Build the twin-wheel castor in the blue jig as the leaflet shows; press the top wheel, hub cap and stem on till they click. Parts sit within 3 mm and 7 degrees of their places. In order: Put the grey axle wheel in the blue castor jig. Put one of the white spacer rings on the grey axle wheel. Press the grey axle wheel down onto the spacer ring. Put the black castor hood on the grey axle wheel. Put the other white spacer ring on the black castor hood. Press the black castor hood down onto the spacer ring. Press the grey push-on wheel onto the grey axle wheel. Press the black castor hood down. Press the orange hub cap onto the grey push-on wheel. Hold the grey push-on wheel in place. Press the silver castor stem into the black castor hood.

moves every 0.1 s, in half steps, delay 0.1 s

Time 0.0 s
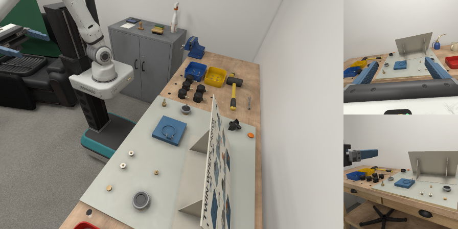C545 R390569389597507475474511404110e386521466

hold
B503500500
B512500500
B524500500
B535500500
B544500500
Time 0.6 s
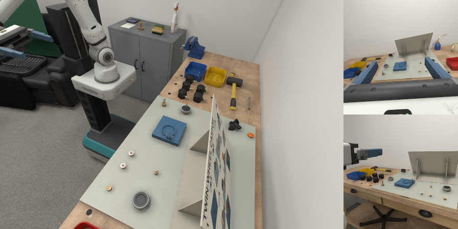C545 R398569386597507475474511404110e395521462

B550500500
B552500500
B550500500
B545500500
B538500500
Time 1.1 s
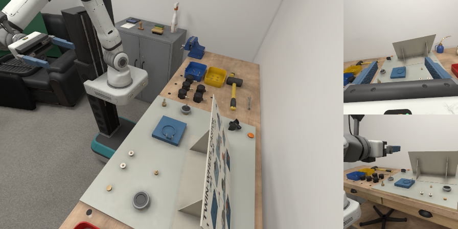C545 R420569376597507475474511404110e414521454

B528500500
B515500500
hold
hold
hold
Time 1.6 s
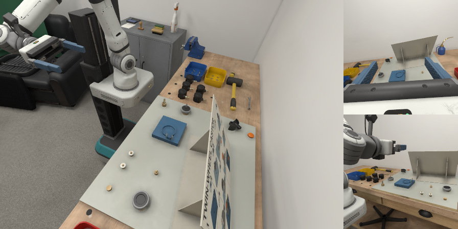C545 R428569372597507475474511404110e425521449

hold
hold
hold
hold
R514506506493494504460
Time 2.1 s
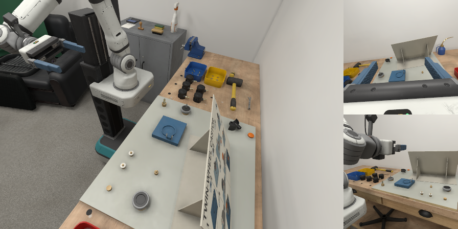C545 R428569372597507475474511404110e425521449

R528512510487488507460
R539514513484486509460
R542516516481484512460
R547520519478480515460
R553524519474478516460
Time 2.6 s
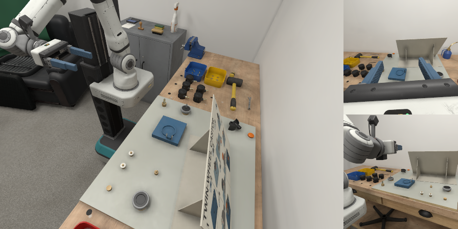C545 R437572376598512485485496401077e427520449

R557526521472476517460
R557524524474476516467
R556524522475478517500
R554526521474478516500
R554526521472476517500
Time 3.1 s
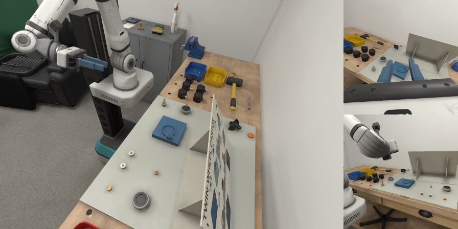C545 R452579381597525501508471405032e432519452

R554526521472476517500
R554526521474476516500
R554526521474478516500
R556526519474478516500
R556526519472478517500
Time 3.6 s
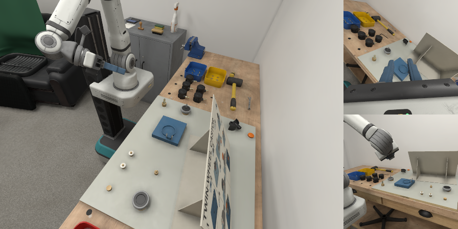C545 R468587387590542514536451421030e439518457

R554526521472476517500
R553526519474476516500
R554526518474478516500
R556526517474478516500
R556526519472478517500
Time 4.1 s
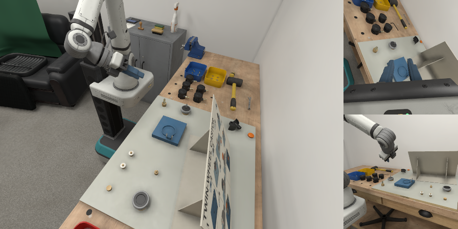C545 R483594393578559520559441445030e442517464

R554526518472478517500
R554526518474476516500
R556526517474476516500
R556526517474478516500
R556526517474478516500
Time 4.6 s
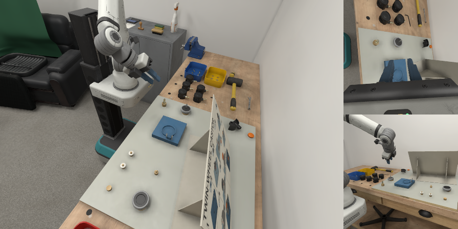C545 R497601397564575519577441474030e442517468

R556526517474478516500
R557526515474478516500
R559526517474478516500
R559526517471476516500
R560526515472476514500
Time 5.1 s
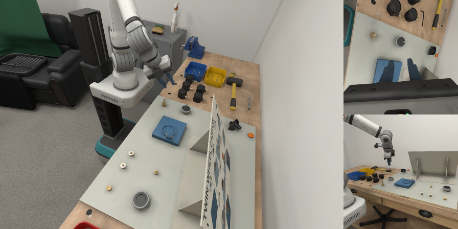C545 R513609402548587510587451506030e442517468

R562526517474476516500
R560526515474478516500
R560526515474478516500
R557530515472478514500
R555534512472476514500
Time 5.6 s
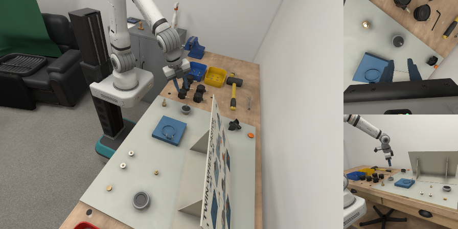C545 R527615406535594498589467532030e446518464

R551540511474476516500
R543546509474478516500
R534556507474478516500
R525560504475478515500
R514556501480482510500
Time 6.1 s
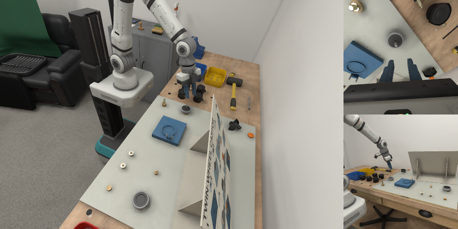C545 R539629408522595479582493557030e460520458

R506544500486488508500
R500524500493494504500
hold
hold
hold
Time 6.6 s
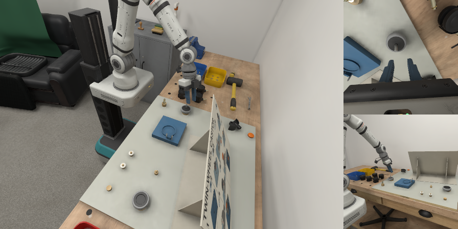C545 R540635408520594474578500562030e465521456

R486492505
R474488507
R479504506
R491528502
R500542500
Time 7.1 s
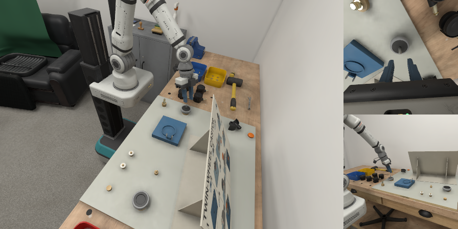C545 R536636409521594474578500562030e461520458

R499542501
R499538501
R500536500
R500522500
hold
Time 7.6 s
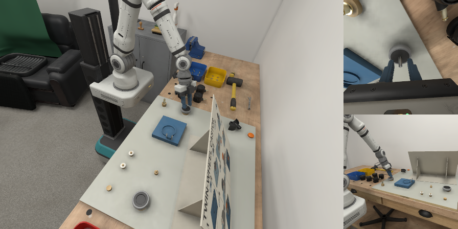C545 R536646409520595474578500562030e468522454

R500498500
hold
hold
hold
R500500500500500500470
hold
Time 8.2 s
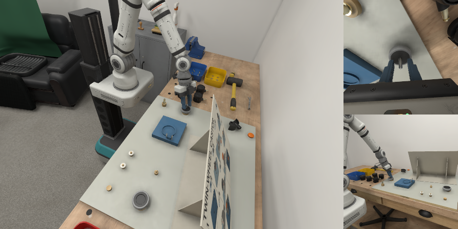C545 R536646409520594474578500562030e469522454

hold
hold
hold
hold
hold
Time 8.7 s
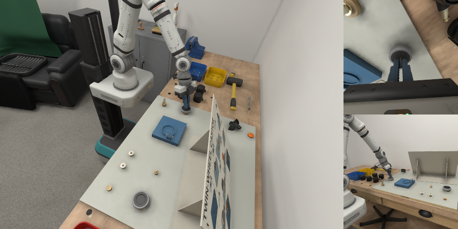C545 R536646409520594474578500562007e469522454

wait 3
R495480494
R488462484
R475454461500502500500
R460458436
R450468419500502500500
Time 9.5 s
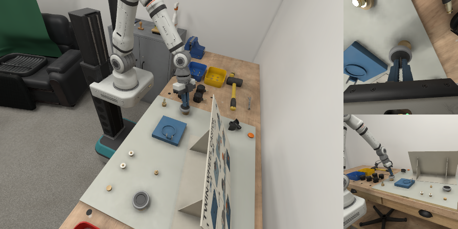C545 R533639404520594474579500562007e464521455

R446474414
R444478413499504501500
R444480413
R446482414
R448488420499502501500
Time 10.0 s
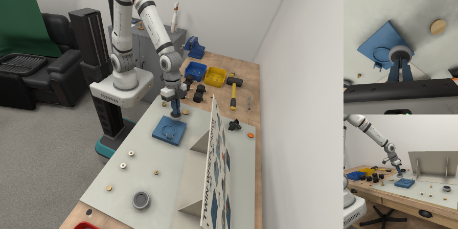C545 R517632379520594474580499560007e457520450

R462502437
R475512461500502500500
R489512483500502500500
hold
R500500500
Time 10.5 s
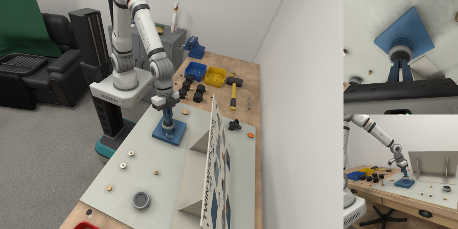C545 R511633369520594474581500559007e458521445

hold
R500502500
R506516497
R510530493
R509536495
R504532499
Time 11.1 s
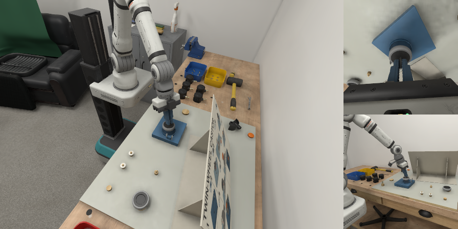C545 R512637368519594474581500559007e460522443

R499526501
R500518500
R500510500
hold
hold
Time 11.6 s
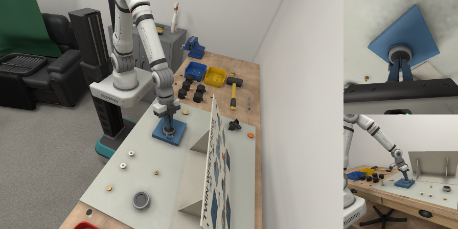C545 R513642368520594473581500559007e462524439

R500504500500500500517
hold
hold
hold
hold
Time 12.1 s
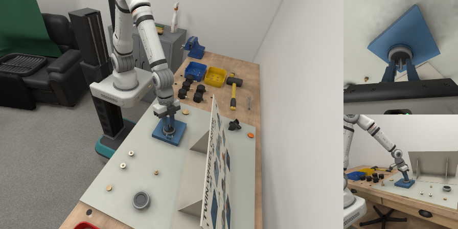C545 R513643368519594473581500559024e462524439

hold
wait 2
R500472500
R496444498500502500500
R482428489500506500500
R464434473500512500512
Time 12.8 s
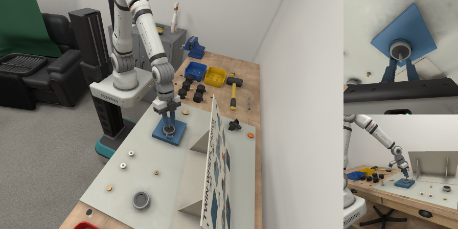C545 R512635368519594473581500558024e460523442

R443462452500518500500
R423492440500522500500
R415512434501522501500
R415520434501522501500
R416522436500522500500
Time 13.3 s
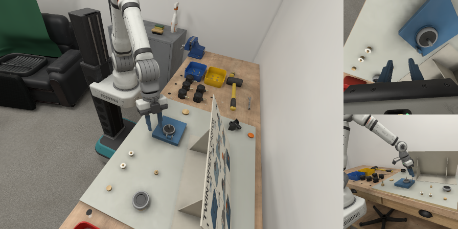C545 R493631352514595471591499542036e454522439

R416524436499522501500
R422536441499520501500
R434548449499518501500
R457550468499514501500
R481544485499510501500
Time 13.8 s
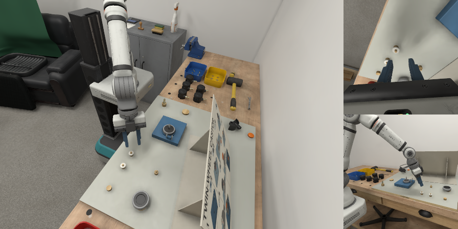C545 R475641338509595469597500526036e452527427

R494526497
hold
hold
hold
hold
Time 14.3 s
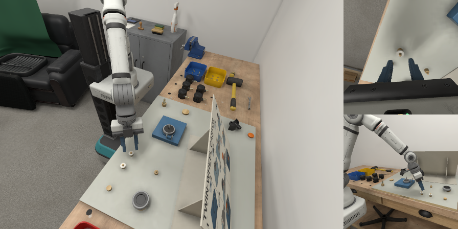C545 R474644338508594468597500524036e452528425

hold
R500516497
R500534497
R500540497
R499534499
R500518500
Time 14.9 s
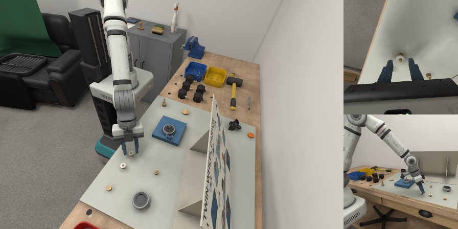C545 R474651337507594468597500524036e454530420

R500506500
R500500500
hold
R500500500501500499464
hold
R500500500500500500500
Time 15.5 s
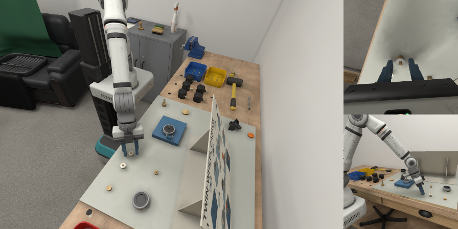C545 R474652337508595469597500524036e454531420

hold
hold
hold
hold
hold
R500482500
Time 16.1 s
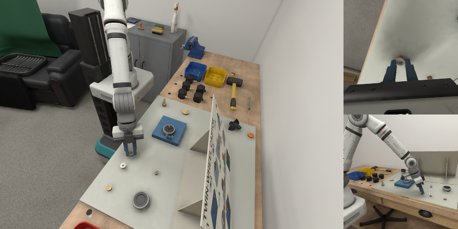C545 R474652337508595468597500524020e454531419

R501462501
R507438507500496500500
R519426515500492500500
R544428533500486500500
R567442552500482500500
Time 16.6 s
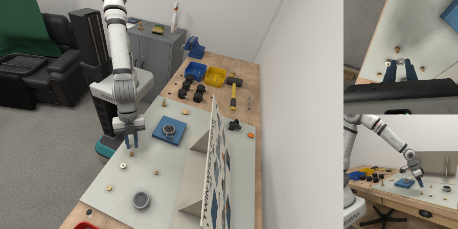C545 R479637341510594469596500529020e453525430

R581460564500480500500
R586472567500478500500
R589478568500478500500
R589482570501478499500
R588492569501478499500
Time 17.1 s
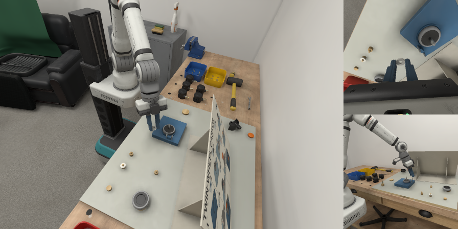C545 R501629359515594470588501547020e455521444

R579508563501478499500
R555526542500484500500
R527536521501490499500
R508528506
R501512501500498500500
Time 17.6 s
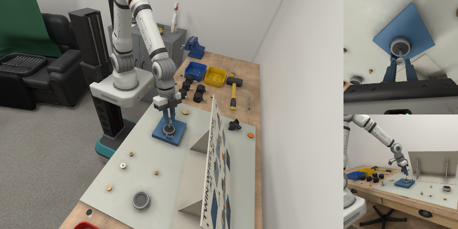C545 R513634368519594473582500557020e459522444

hold
hold
R500508500
R500516500
R500518500
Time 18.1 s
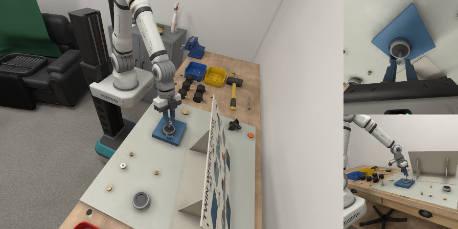C545 R513636368519594473582501558020e460522443

R500516500
R500522500
R499530501
R500530500
R499526501
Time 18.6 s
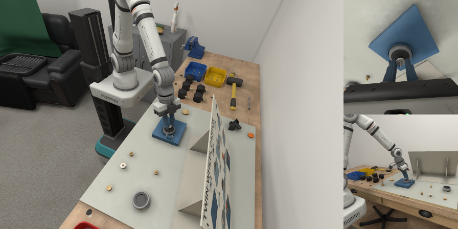C545 R513643368519594473582501558020e462524440

hold
R500506500
hold
hold
R501502501500500500510
R501502501500500500508
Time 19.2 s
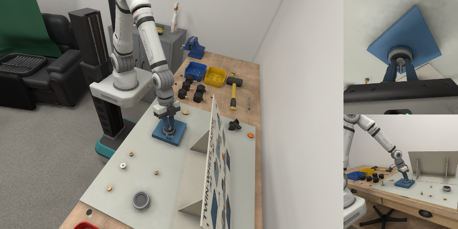C545 R513644368519594473582501558020e463524438

hold
hold
hold
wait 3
R500470500
R506442503500498500500
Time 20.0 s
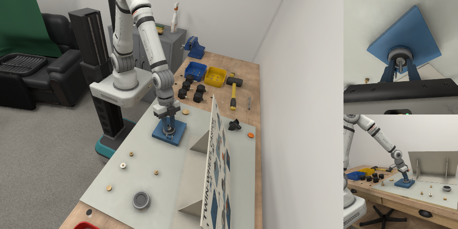C545 R513644368519594473582501558027e463524438

R532432514500486500500
R564446525500474500532
R592470532499466499500
R602492540500464497500
R606506541500462497500
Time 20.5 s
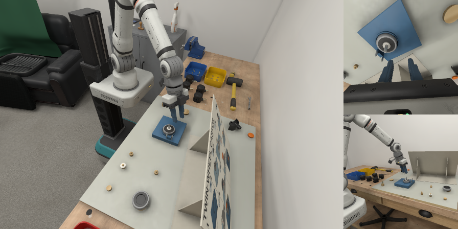C545 R525631373523594475571501570038e462522445

R607510540499462499500
R610514540499462499500
R610516537500464497500
R612516530500464497500
R612514525500464497500
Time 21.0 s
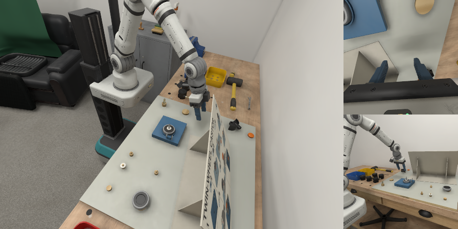C545 R556634385531594485541501591060e478528440

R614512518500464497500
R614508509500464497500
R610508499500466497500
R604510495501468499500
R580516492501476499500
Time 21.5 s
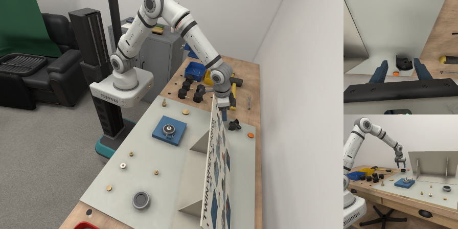C545 R585637388535593496510500599060e497541433

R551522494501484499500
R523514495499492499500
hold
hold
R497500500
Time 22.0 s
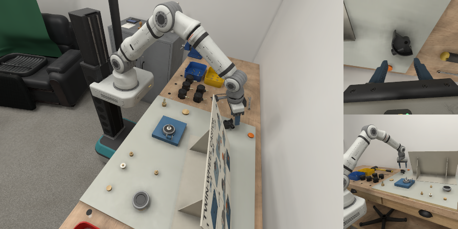C545 R595640387536593500500500600060e502547431

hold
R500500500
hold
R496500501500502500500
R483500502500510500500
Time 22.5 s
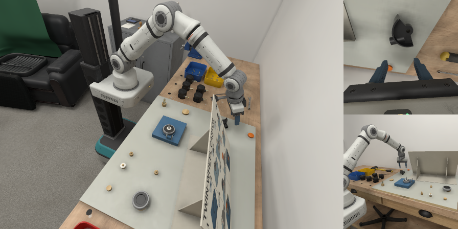C545 R595641387536593500500500600060e502546431

R467500506500518500500
R450502511500526500500
R443506512500532500500
R446512509500530500500
R459520508500522500500
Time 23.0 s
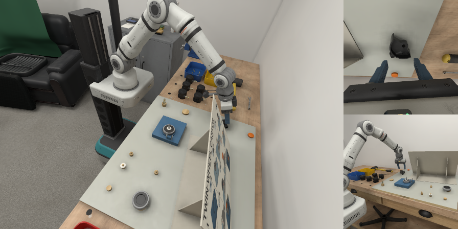C545 R584642389535593492521500598060e496540435

R476532503500512500500
R490538501500506500500
R497540500
R500532500
hold
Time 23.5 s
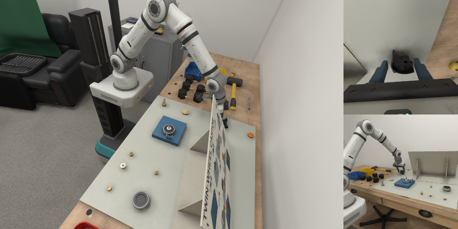C545 R580651389535593489529500596060e496540434

R500504500
hold
hold
R500500500500500500460
R499500501500500500460
R499500501500500500460
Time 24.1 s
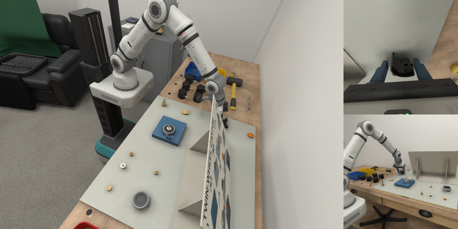C545 R580652389535593489529500596054e496540434

R500498500500500500460
R500498500500500500490
R500500500500500500490
R500500500500500500490
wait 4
R500480500
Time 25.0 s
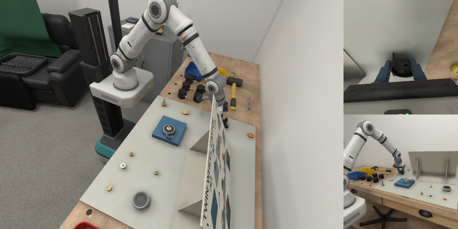C545 R580652389535593489529500596044e496540434

R497458500
R483436496500504500500
R465430489500510500500
R437436479500516500500
R415450472501520501500
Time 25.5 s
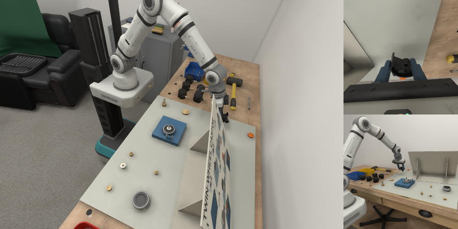C545 R572637387534593487535500594044e487533438

R401464469501522501500
R397472467500522500500
R394478467499520501500
R394478467499520501500
R395478466500520500500
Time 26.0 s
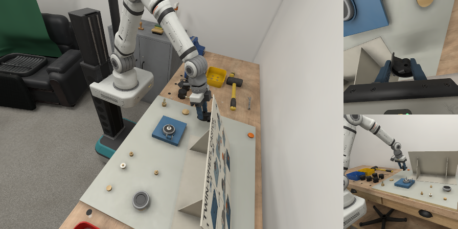C545 R548630379531593482551500586044e473526442

R395478466500520500500
R395480466500520503500
R397486467500522503500
R401508469500522500500
R412530472500520500500
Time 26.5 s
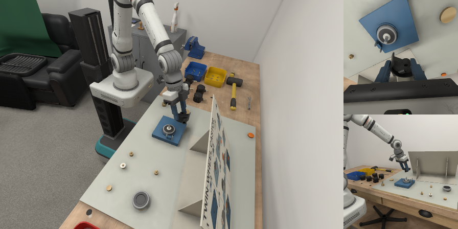C545 R521625370527593476566500575044e459521447

R444544481499516501500
R475544490499510501500
R493528498
hold
hold
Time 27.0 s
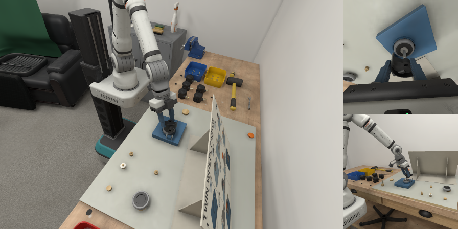C545 R510634367525593473573500568044e457521444

hold
R501500499
hold
R501500499
hold
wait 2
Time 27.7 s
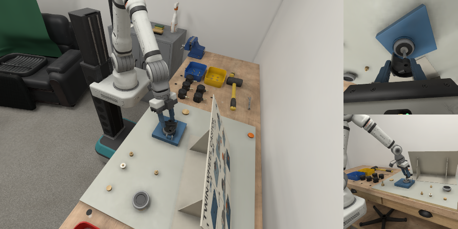C545 R511634367525593473573500568044e457522444

R500508500
R500516500
R500518500
R500516500
R500520500
R500526500
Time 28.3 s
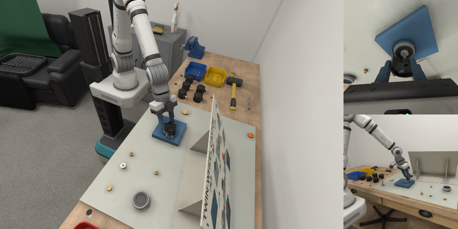C545 R511638367525593473573500568044e459523441

R500528500
R500526500
R500516500
hold
hold
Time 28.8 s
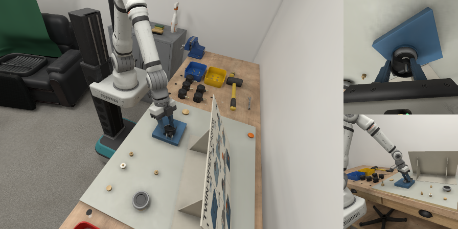C545 R511644367525593473573500568044e461524438

R500504500501500501510
hold
hold
R500498500
hold
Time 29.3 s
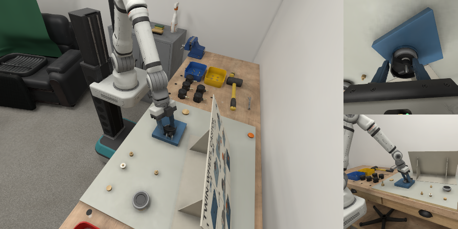C545 R511644367525593473573500568054e461524438

hold
hold
R500470500
R496444496
R476436476500510500500
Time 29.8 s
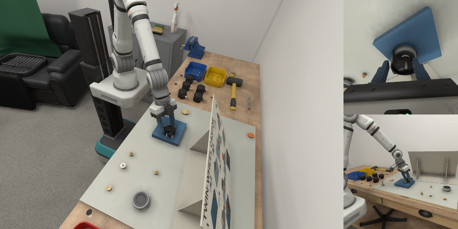C545 R511640366525593473573500568054e460523439

R451450453500520500482
R432476429500526500500
R423500422500528500500
R420518419500530500500
R421524417500532500500
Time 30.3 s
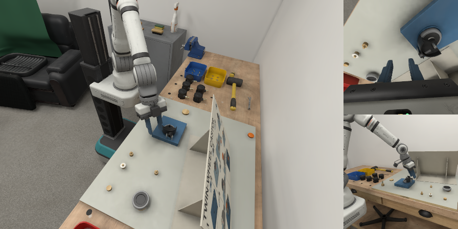C545 R496633351519593469585500552036e455523439

R421526417500532500500
R420526419499532501500
R421524420499530501500
R427524426499528501500
R444530445500522500500
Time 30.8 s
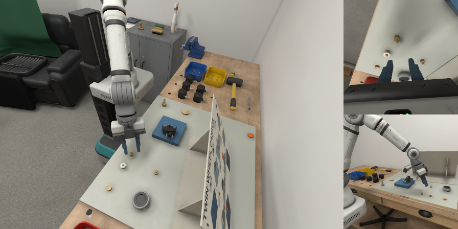C545 R475639330510593465596499527036e453528424

R466532466500514500500
R485520484
R496506496499502501500
hold
R501500501
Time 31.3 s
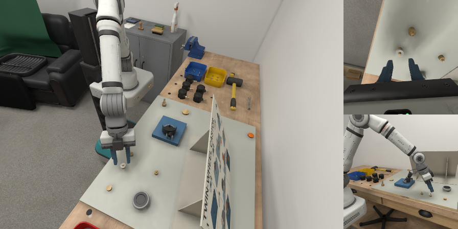C545 R469644323507593465598500518036e451532416

R501504499
R500516497
R499530499
R499538499
R500534500
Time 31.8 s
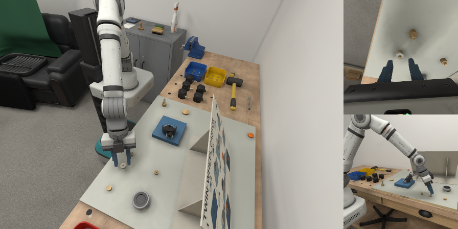C545 R469649323507593465598500518036e452534413

R500520500
R500506500
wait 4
R499500501
hold
hold
hold
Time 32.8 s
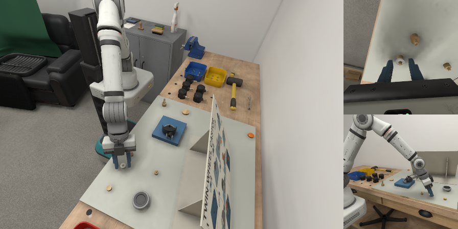C545 R469652323507593465598500518036e452535412

R500498500500500500464
hold
hold
hold
hold
hold
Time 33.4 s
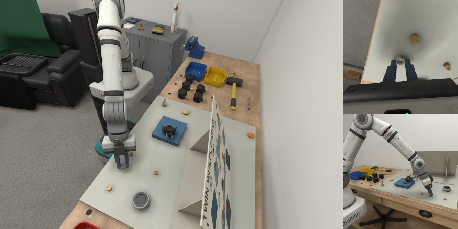C545 R469652323507593465598500518020e452535412

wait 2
R500484500
R503464503
R511440512500496500500
R523430525500490500500
R546436544500486500500
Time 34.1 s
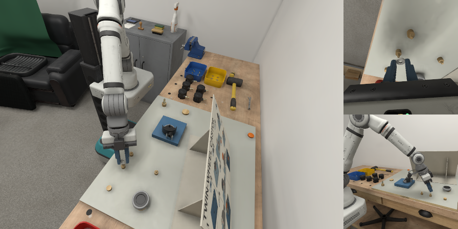C545 R471641326508593465598500521020e452531419

R564452564500482500500
R576466574500480500500
R579474577500480500500
R579480577501480499500
R579480577501480499500
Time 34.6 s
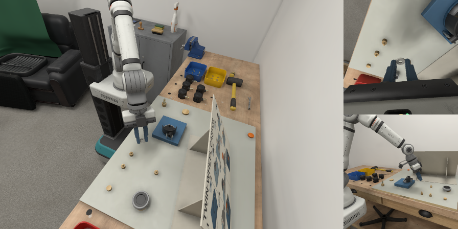C545 R490632345513593466593500538020e454524435

R579480580501480499500
R579482580501480499500
R577496576501480499500
R572510570500480500500
R550526549500484500500
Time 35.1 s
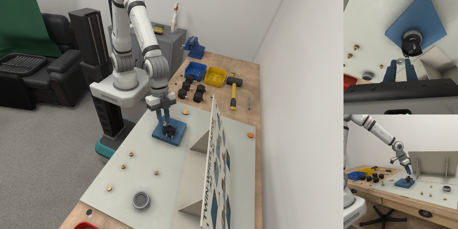C545 R508629363519593469585500552020e456521445

R526536525501488499500
R508528506
R501510501
hold
hold
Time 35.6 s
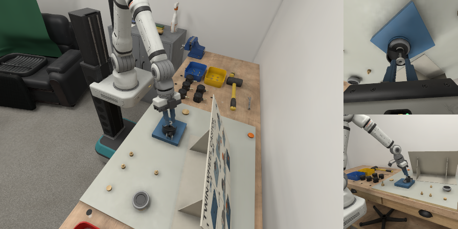C545 R513635368521593471581499558020e459522444

R500508497
R501514499
R501518499
R500516500
R500518500
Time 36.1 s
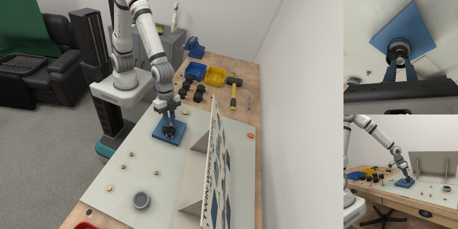C545 R513638368521593471581500558020e460522443

R500520500
R500514500
hold
hold
R500502500500500500510
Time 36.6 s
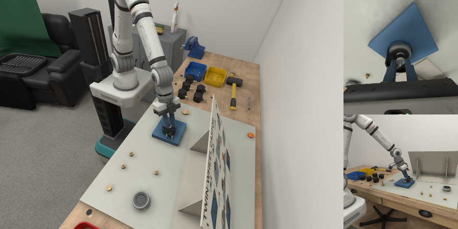C545 R513640368521593471582500558020e461523441

R500502500500500500508
hold
hold
hold
hold
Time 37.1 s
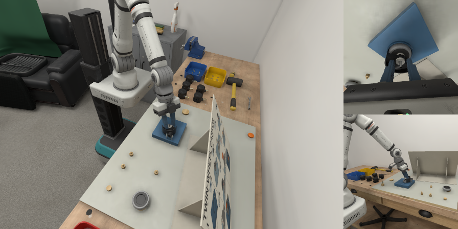C545 R513641368521593471582500558028e461523441

R500480500
R500462494
R491456473500506500500
R483464443500510500540
R474482415500512500540
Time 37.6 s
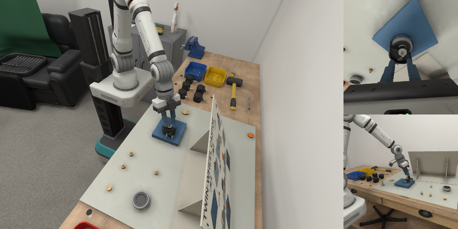C545 R512633362520593470584500555028e459522442

R469496404500514500540
R466506398500514500537
R468510397500512500500
R468510397499512501500
R466510398499512501500
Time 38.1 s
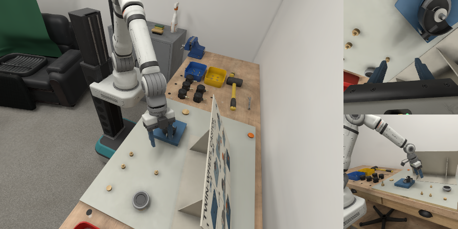C545 R504634338517593469589499546069e461527429

R468510400499512501500
R468510400500512500500
R466510398500512500500
R466510398497514500500
R469514401497514500500
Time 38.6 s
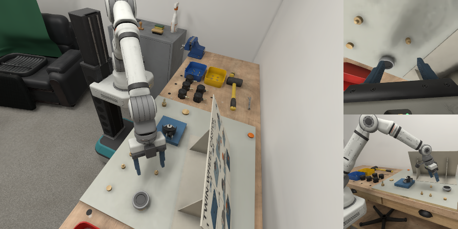C545 R496636311513594467593500536074e461538411

R471518410499512501500
R477522431500510500500
R486522458500508500500
R494514481497506500500
hold
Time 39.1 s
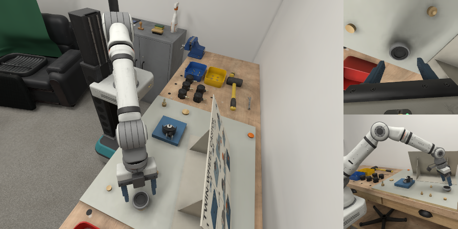C545 R490642293510593466596500526074e461551396

hold
R501498501500500500500
hold
R500500500
R500502500
R500516497
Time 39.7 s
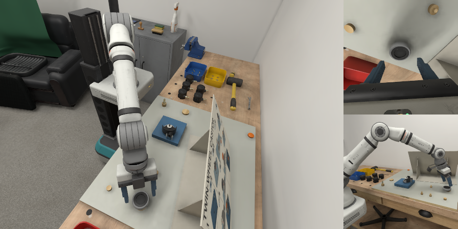C545 R490642293509593465597500526074e461551396

R503532494
R503538494
R501534499
R500520500
hold
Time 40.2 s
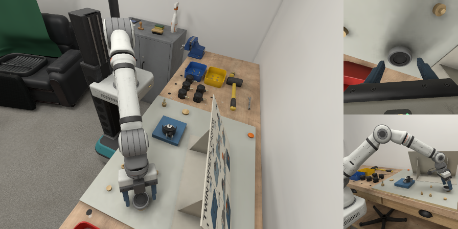C545 R491649292509593465597500526074e462554393

hold
hold
R500500500500500500460
R500500500500500500460
R500500500500500500460
R500500500500500500460
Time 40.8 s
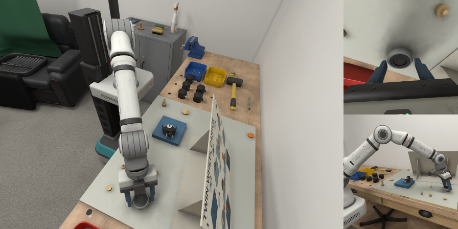C545 R491650292509593465597500526059e462555393

R500500500500500500490
R500500500500500500490
R500500500500500500490
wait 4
R502480511500496500500
R509460527500494500500
R517448557500492500500
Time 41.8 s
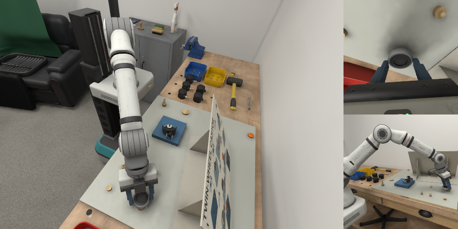C545 R491646294510593465596500528057e462551396

R527454586500488500500
R532464603500486500500
R534472608500486500500
R535476609503486500500
R535476609503488500500
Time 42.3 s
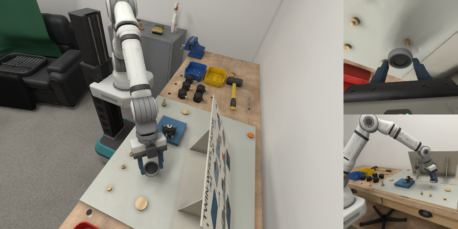C545 R499637320514593466592500539057e462535415

R533476610500488500500
R533478610500486500500
R535478609503486500500
R535478609503488500500
R535480609500488500500
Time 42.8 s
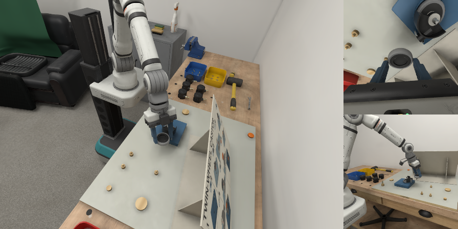C545 R507632347517593468587500548057e461526431

R532486603500486500500
R526502579501486499500
R518516549503490500500
R510514523
R502504509500498500500
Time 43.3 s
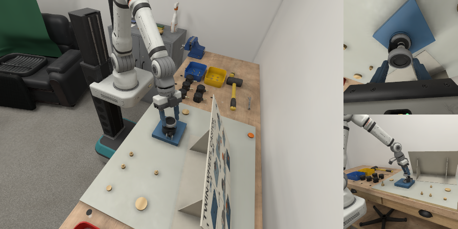C545 R514631367520593470582500557057e458521445

hold
hold
hold
hold
R500508500
R501518499
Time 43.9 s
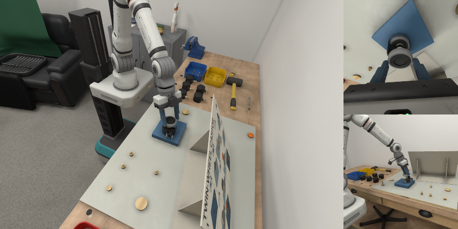C545 R514631368521593470582500558057e458521446

R501520499
R500518500
R499516501
R500516500
hold
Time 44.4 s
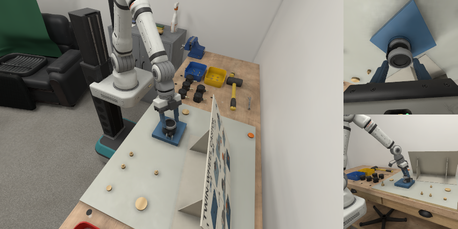C545 R514636368521593470582500558057e460522443

hold
hold
R501512501
R501518501
R501526501
R501532501
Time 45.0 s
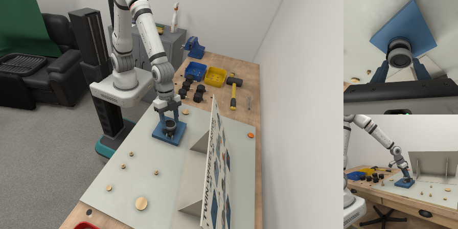C545 R514637367521593469582500558057e460522443

R501530501
R501522501
R501510501
R501496501
R501490501
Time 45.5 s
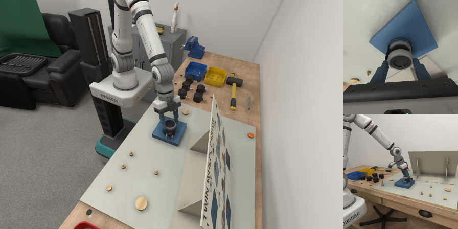C545 R514638367521593469582501558057e460523443

R501486501
R500490500501500499500
hold
hold
hold
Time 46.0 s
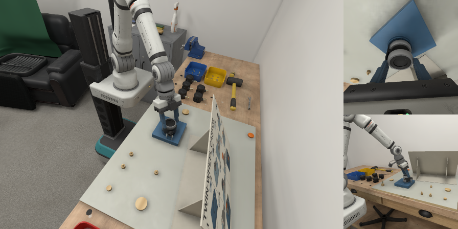C545 R514636367521593471582500558057e460522443

R500504500
R500508500500500500510
R500506500500500500509
hold
hold
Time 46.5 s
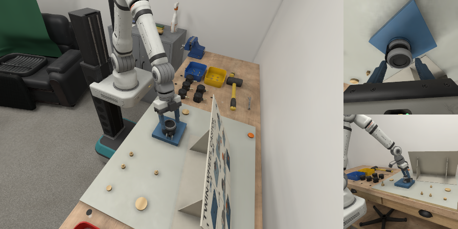C545 R514637367521593471582500558066e460522442

hold
hold
R500486500
R504470504
R526462514500496500500
R553466528500490500479
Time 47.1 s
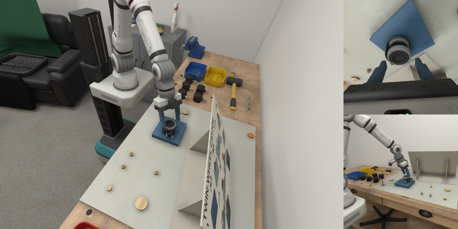C545 R516632369521593471581500558066e459522445

R582482539500486500500
R600500547500484500500
R608510547501482499500
R610514543500482497500
R612514533500484497500
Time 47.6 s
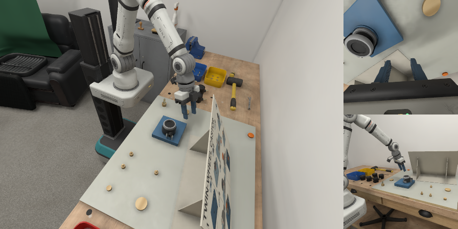C545 R541631380526593474572500569045e468524445

R615514525499484499500
R617516512500484500500
R617516501500486497500
R616516491500486497500
R615518484499486499500
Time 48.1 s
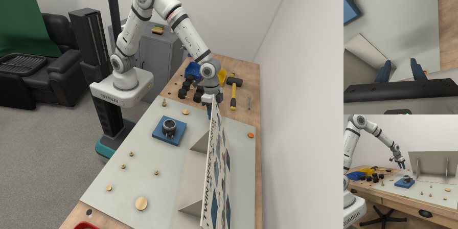C545 R568635383529593477563499578045e483531441

R616518478499488499500
R616516475500488497500
R613516472499488496500
R613518472497488497500
R610520472497490497500
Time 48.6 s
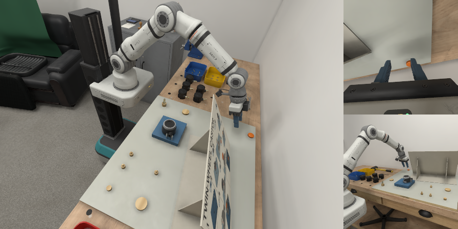C545 R599639378532593480554500584045e503547432

R603524473499490499500
R577526478499492499500
R552528485499494499500
R524516491
hold
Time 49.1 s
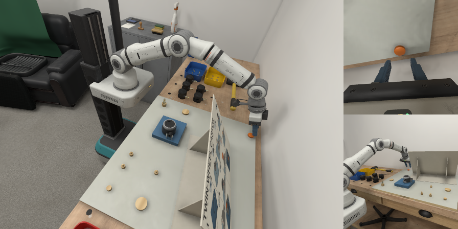C545 R620646373534592482547500588045e520571426

hold
hold
hold
hold
R499516501
R497530503
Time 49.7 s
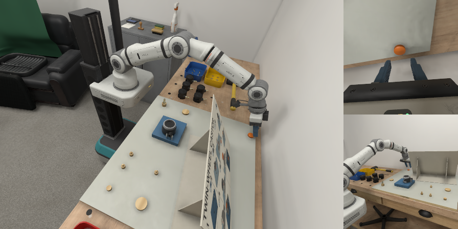C545 R620646372534592481548500588045e520571426

R497538503
R497530500
R497518500
hold
hold
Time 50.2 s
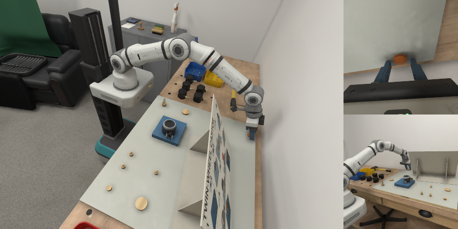C545 R619654373534592481548500588045e521573425

hold
R500498500500500500460
R500498500500500500460
R500500500500500500460
R500500500500500500460
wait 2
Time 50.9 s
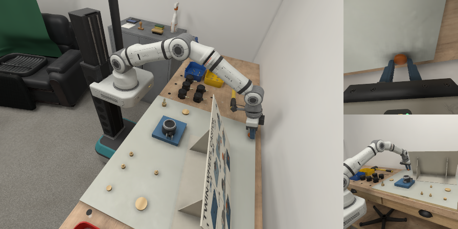C545 R619654373534592481548500588029e521573425

hold
hold
R491480502500502500500
R478462509501504499500
R448452518501508499500
R422458525500512500500
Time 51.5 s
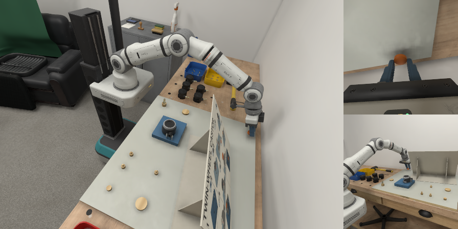C545 R616649374534592481549499587028e519569426

R404464528501514501500
R397472530501514501500
R394476527501514501500
R394476521501514501500
R392476512503514503500
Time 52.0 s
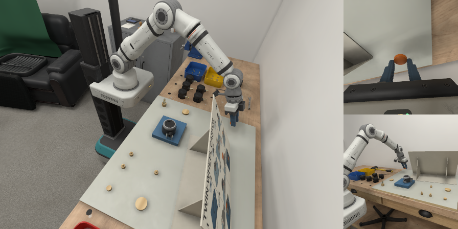C545 R590641381532592477560499580028e502545434

R391478502501514501500
R390478495501514501500
R392478488501514501500
R392480483501512501500
R393480478499512501500
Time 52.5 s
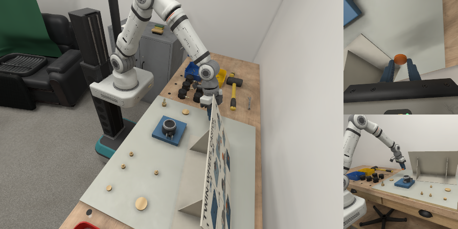C545 R559634379529592474570498571028e479529440

R393480476499512501500
R394482473499512501500
R394484470500512503500
R394486470500512503500
R395492471499512501500
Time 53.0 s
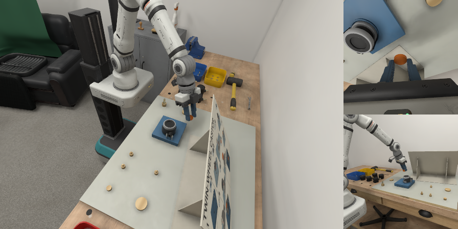C545 R531630372525592471577499563028e464523445

R401498472499512501500
R426510478499510501500
R454518485
R479514492
hold
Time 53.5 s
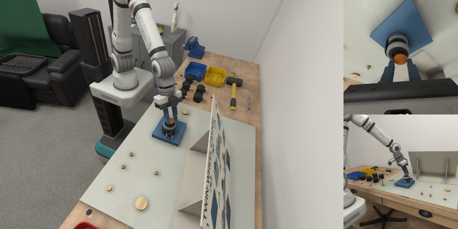C545 R514632367523592468581500558028e458521446

R500500500500502500500
hold
R500500500
R500500500
R500508500
R501514499
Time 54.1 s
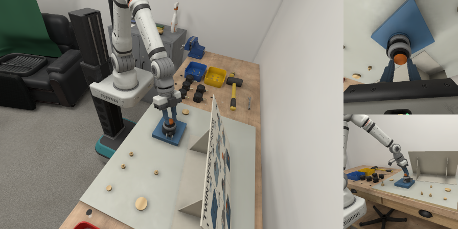C545 R514633367522592468582500558028e458521446

R501516499
R500514500
R500510500
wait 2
R500512500
R501518501
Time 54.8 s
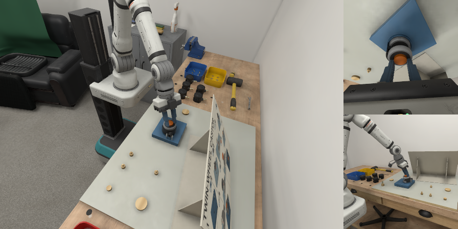C545 R514635367522592468582500558028e459522444

R501518501
hold
R503510500
R503504500
R503498500
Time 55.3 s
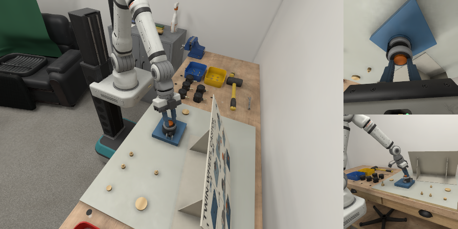C545 R514635367523592467582500558028e459522444

R501494501
hold
hold
hold
hold
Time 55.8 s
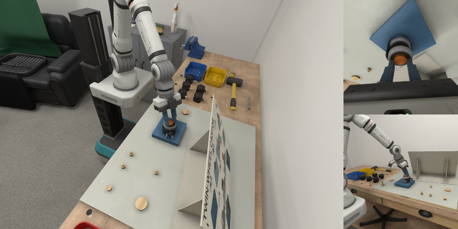C545 R514635367522592468582500558028e459522445

R501502499
R501506499500500500510
R500508500
hold
hold
hold
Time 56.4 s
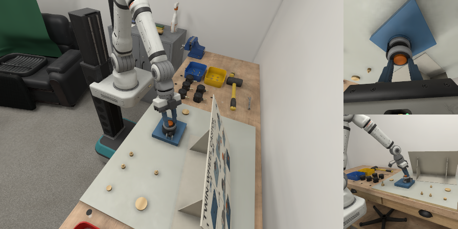C545 R514635367522592468582500558038e459522444

hold
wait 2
R500488500
R500474503
R494466511497510500500
R488470525497522500492
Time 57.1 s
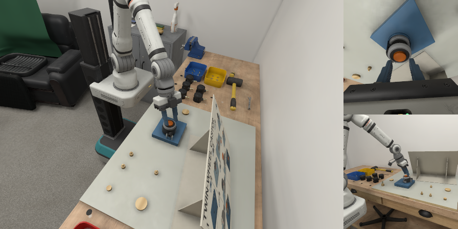C545 R514632368522592468582500557038e458521446

R481480539496530498500
R475490550494534500500
R472498558494536500500
R470504562494538500500
R472508564494538500500
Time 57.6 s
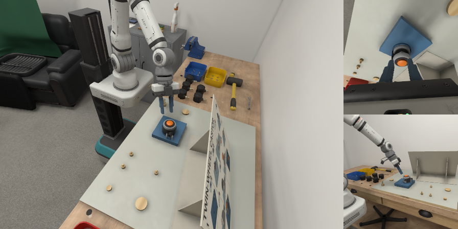C545 R508628380512590459595502531030e452519457

R473508565494538500500
R476508565496538498500
R480508567496538498500
R487508569494536500500
R494508571494536500500
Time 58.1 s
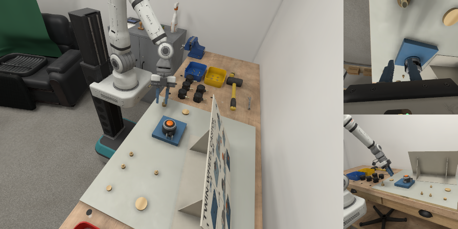C545 R501630397497588452600502497030e446518465

R507510572496538498500
R514512571497538500500
R521516565497536500500
R519520556497534500500
R511522536497528500500
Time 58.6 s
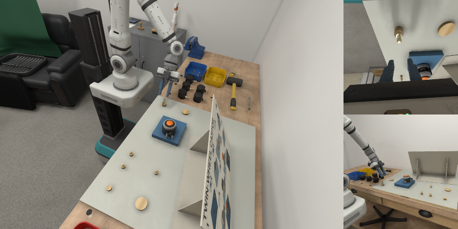C545 R504633415481585451594501465030e451518465

R506520519499520499500
R501512507
hold
R500502500500500500500
hold
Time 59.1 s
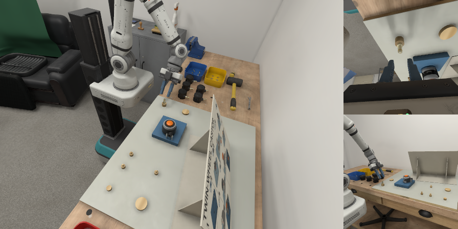C545 R505637419476585453589500454030e458519464

R500500500
R500502500
R499512499
R500526497
R500532497
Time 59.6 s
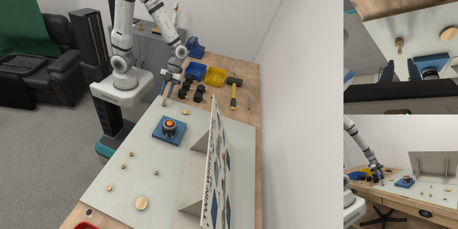C545 R505639419476585453589500454030e461519463

R500534500
R500530500
R500526500
R500516500
hold
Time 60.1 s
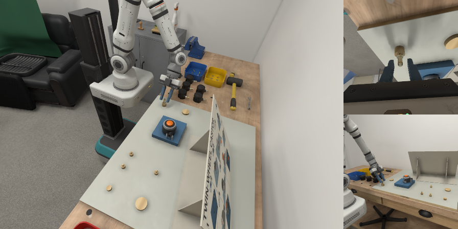C545 R505647418476585453589500454030e467521461

hold
hold
R500500500500500500470
hold
hold
hold
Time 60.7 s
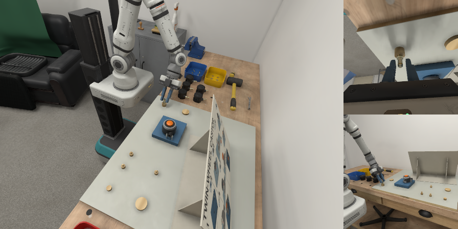C545 R505647418476585453589500454014e468521461

hold
hold
hold
hold
R500474500
R500448497501500499500
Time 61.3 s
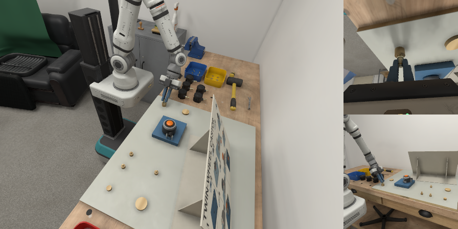C545 R505646418476585453589500454009e466521461

R500438476510498493500
R499444455522496488500
R497456438529494484500
R496466430529492481500
R495474426529492481500
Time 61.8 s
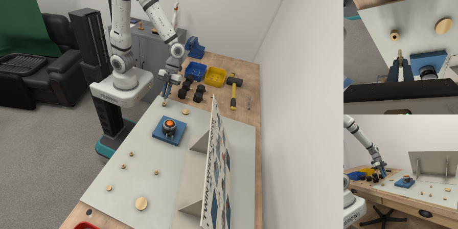C545 R505634410483592465590500456010e452518463

R495480426529492481500
R493484428529492481500
R492484429529490479500
R492486429529490479500
R492488432529490479500
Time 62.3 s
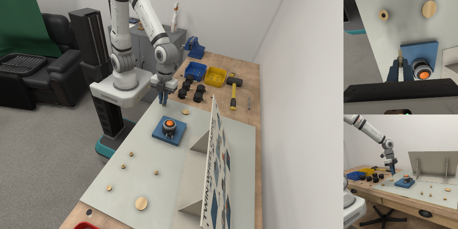C545 R503628391503600491592494462010e452519456

R491490435528490477500
R493490436528490477500
R496492439528492477500
R497494440528492477500
R498496442528490477500
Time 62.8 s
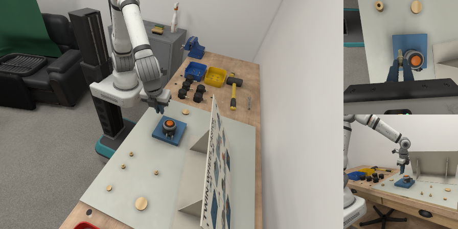C545 R501625374522596519593485467010e456523437

R501498445528490477500
R505504446528492477500
R506508448527492476500
R509514451527492476500
R513520452527492476500
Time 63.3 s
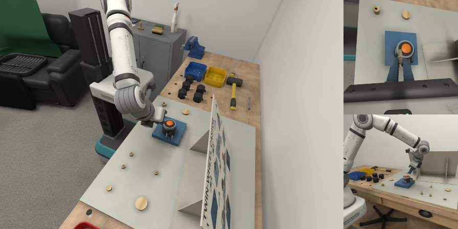C545 R502625359539581544591473469010e457535413

R518528454528492474500
R517538457528492474500
R520552463527492476500
R521564473524492478500
R519560488516496485500
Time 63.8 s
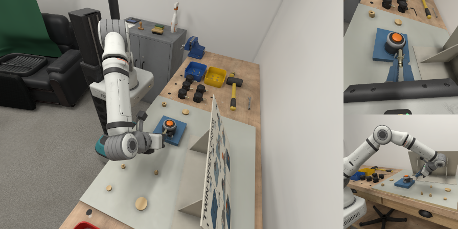C545 R507636346550555567586460468010e460563386

R511548500509498492500
R505524506
hold
hold
hold
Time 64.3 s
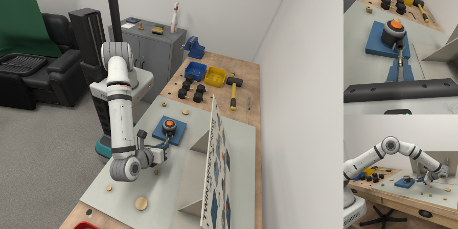C545 R509644346552548571584457467010e461569383

hold
R504498507
R508498514
R508498517
R505500514
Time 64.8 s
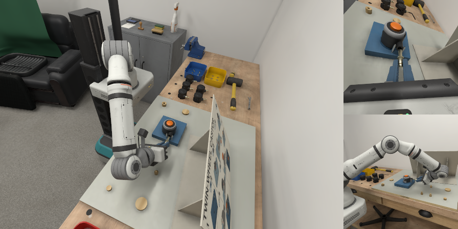C545 R510644348552548571584457467010e461567384

R504500513
R505498512
hold
hold
R500500500
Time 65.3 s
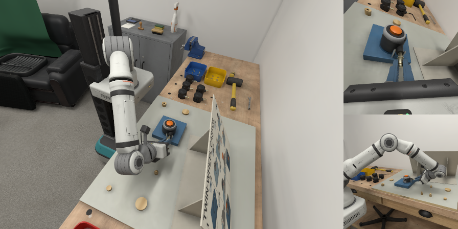C545 R511644351552548571584458467010e462566385

hold
R501500501
R503500506
R505500512
R506500516
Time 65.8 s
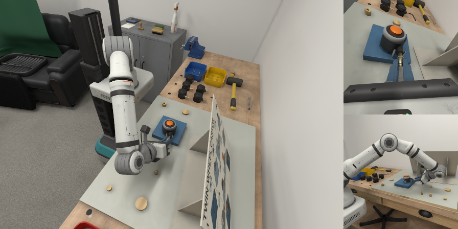C545 R512644351552548571584458467010e462565385

R506500516
R506500516
R506500516
hold
hold
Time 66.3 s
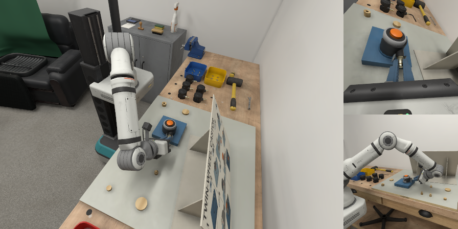C545 R513644354552548571584457467009e462563387

R503502506
R500502500
R497502494
R498500491
R499500493
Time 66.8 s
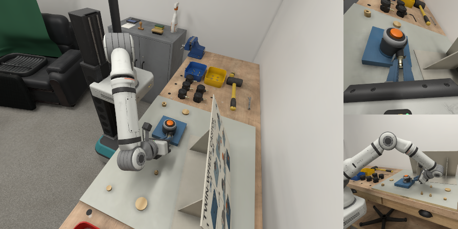C545 R512644353552548571584458467009e462564386

R499500496
hold
hold
R501500501
R501500504500502500517
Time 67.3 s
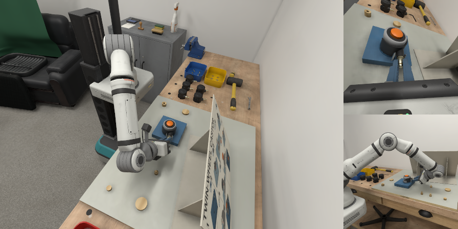C545 R512644353552548571584458467010e462564386

R501500504
R501500501500500500500
hold
hold
hold
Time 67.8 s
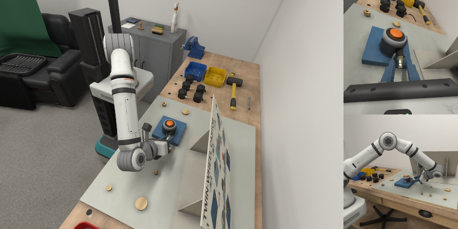C545 R512644354552548571584458467026e462564386

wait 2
R492492483
R486482464
R478464447
R477448442
R479448454
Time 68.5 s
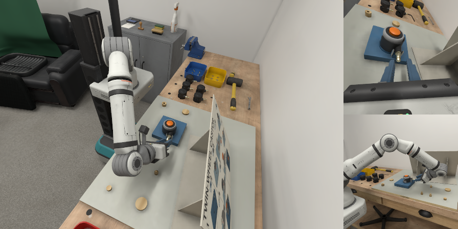C545 R509639345552548571584458467026e460568383

R487460471
R496478487500500500500
R499492496
hold
hold
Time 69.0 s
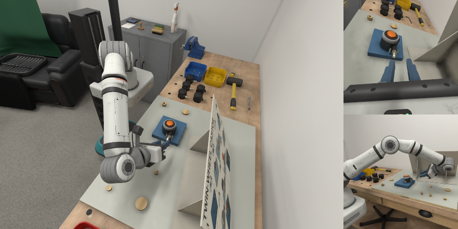C545 R507631340552548571584458467026e459569382

hold
hold
hold
hold
hold
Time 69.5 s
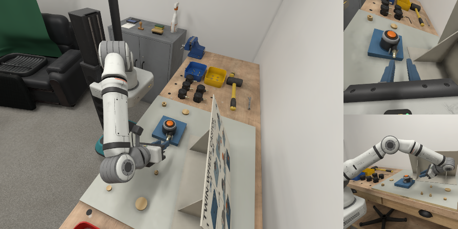C545 R507631340552548571584458467026e459569382

hold
hold
hold
hold
hold
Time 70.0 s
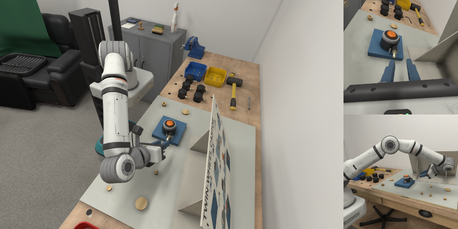C545 R507631340552548571584458467026e459569382

done
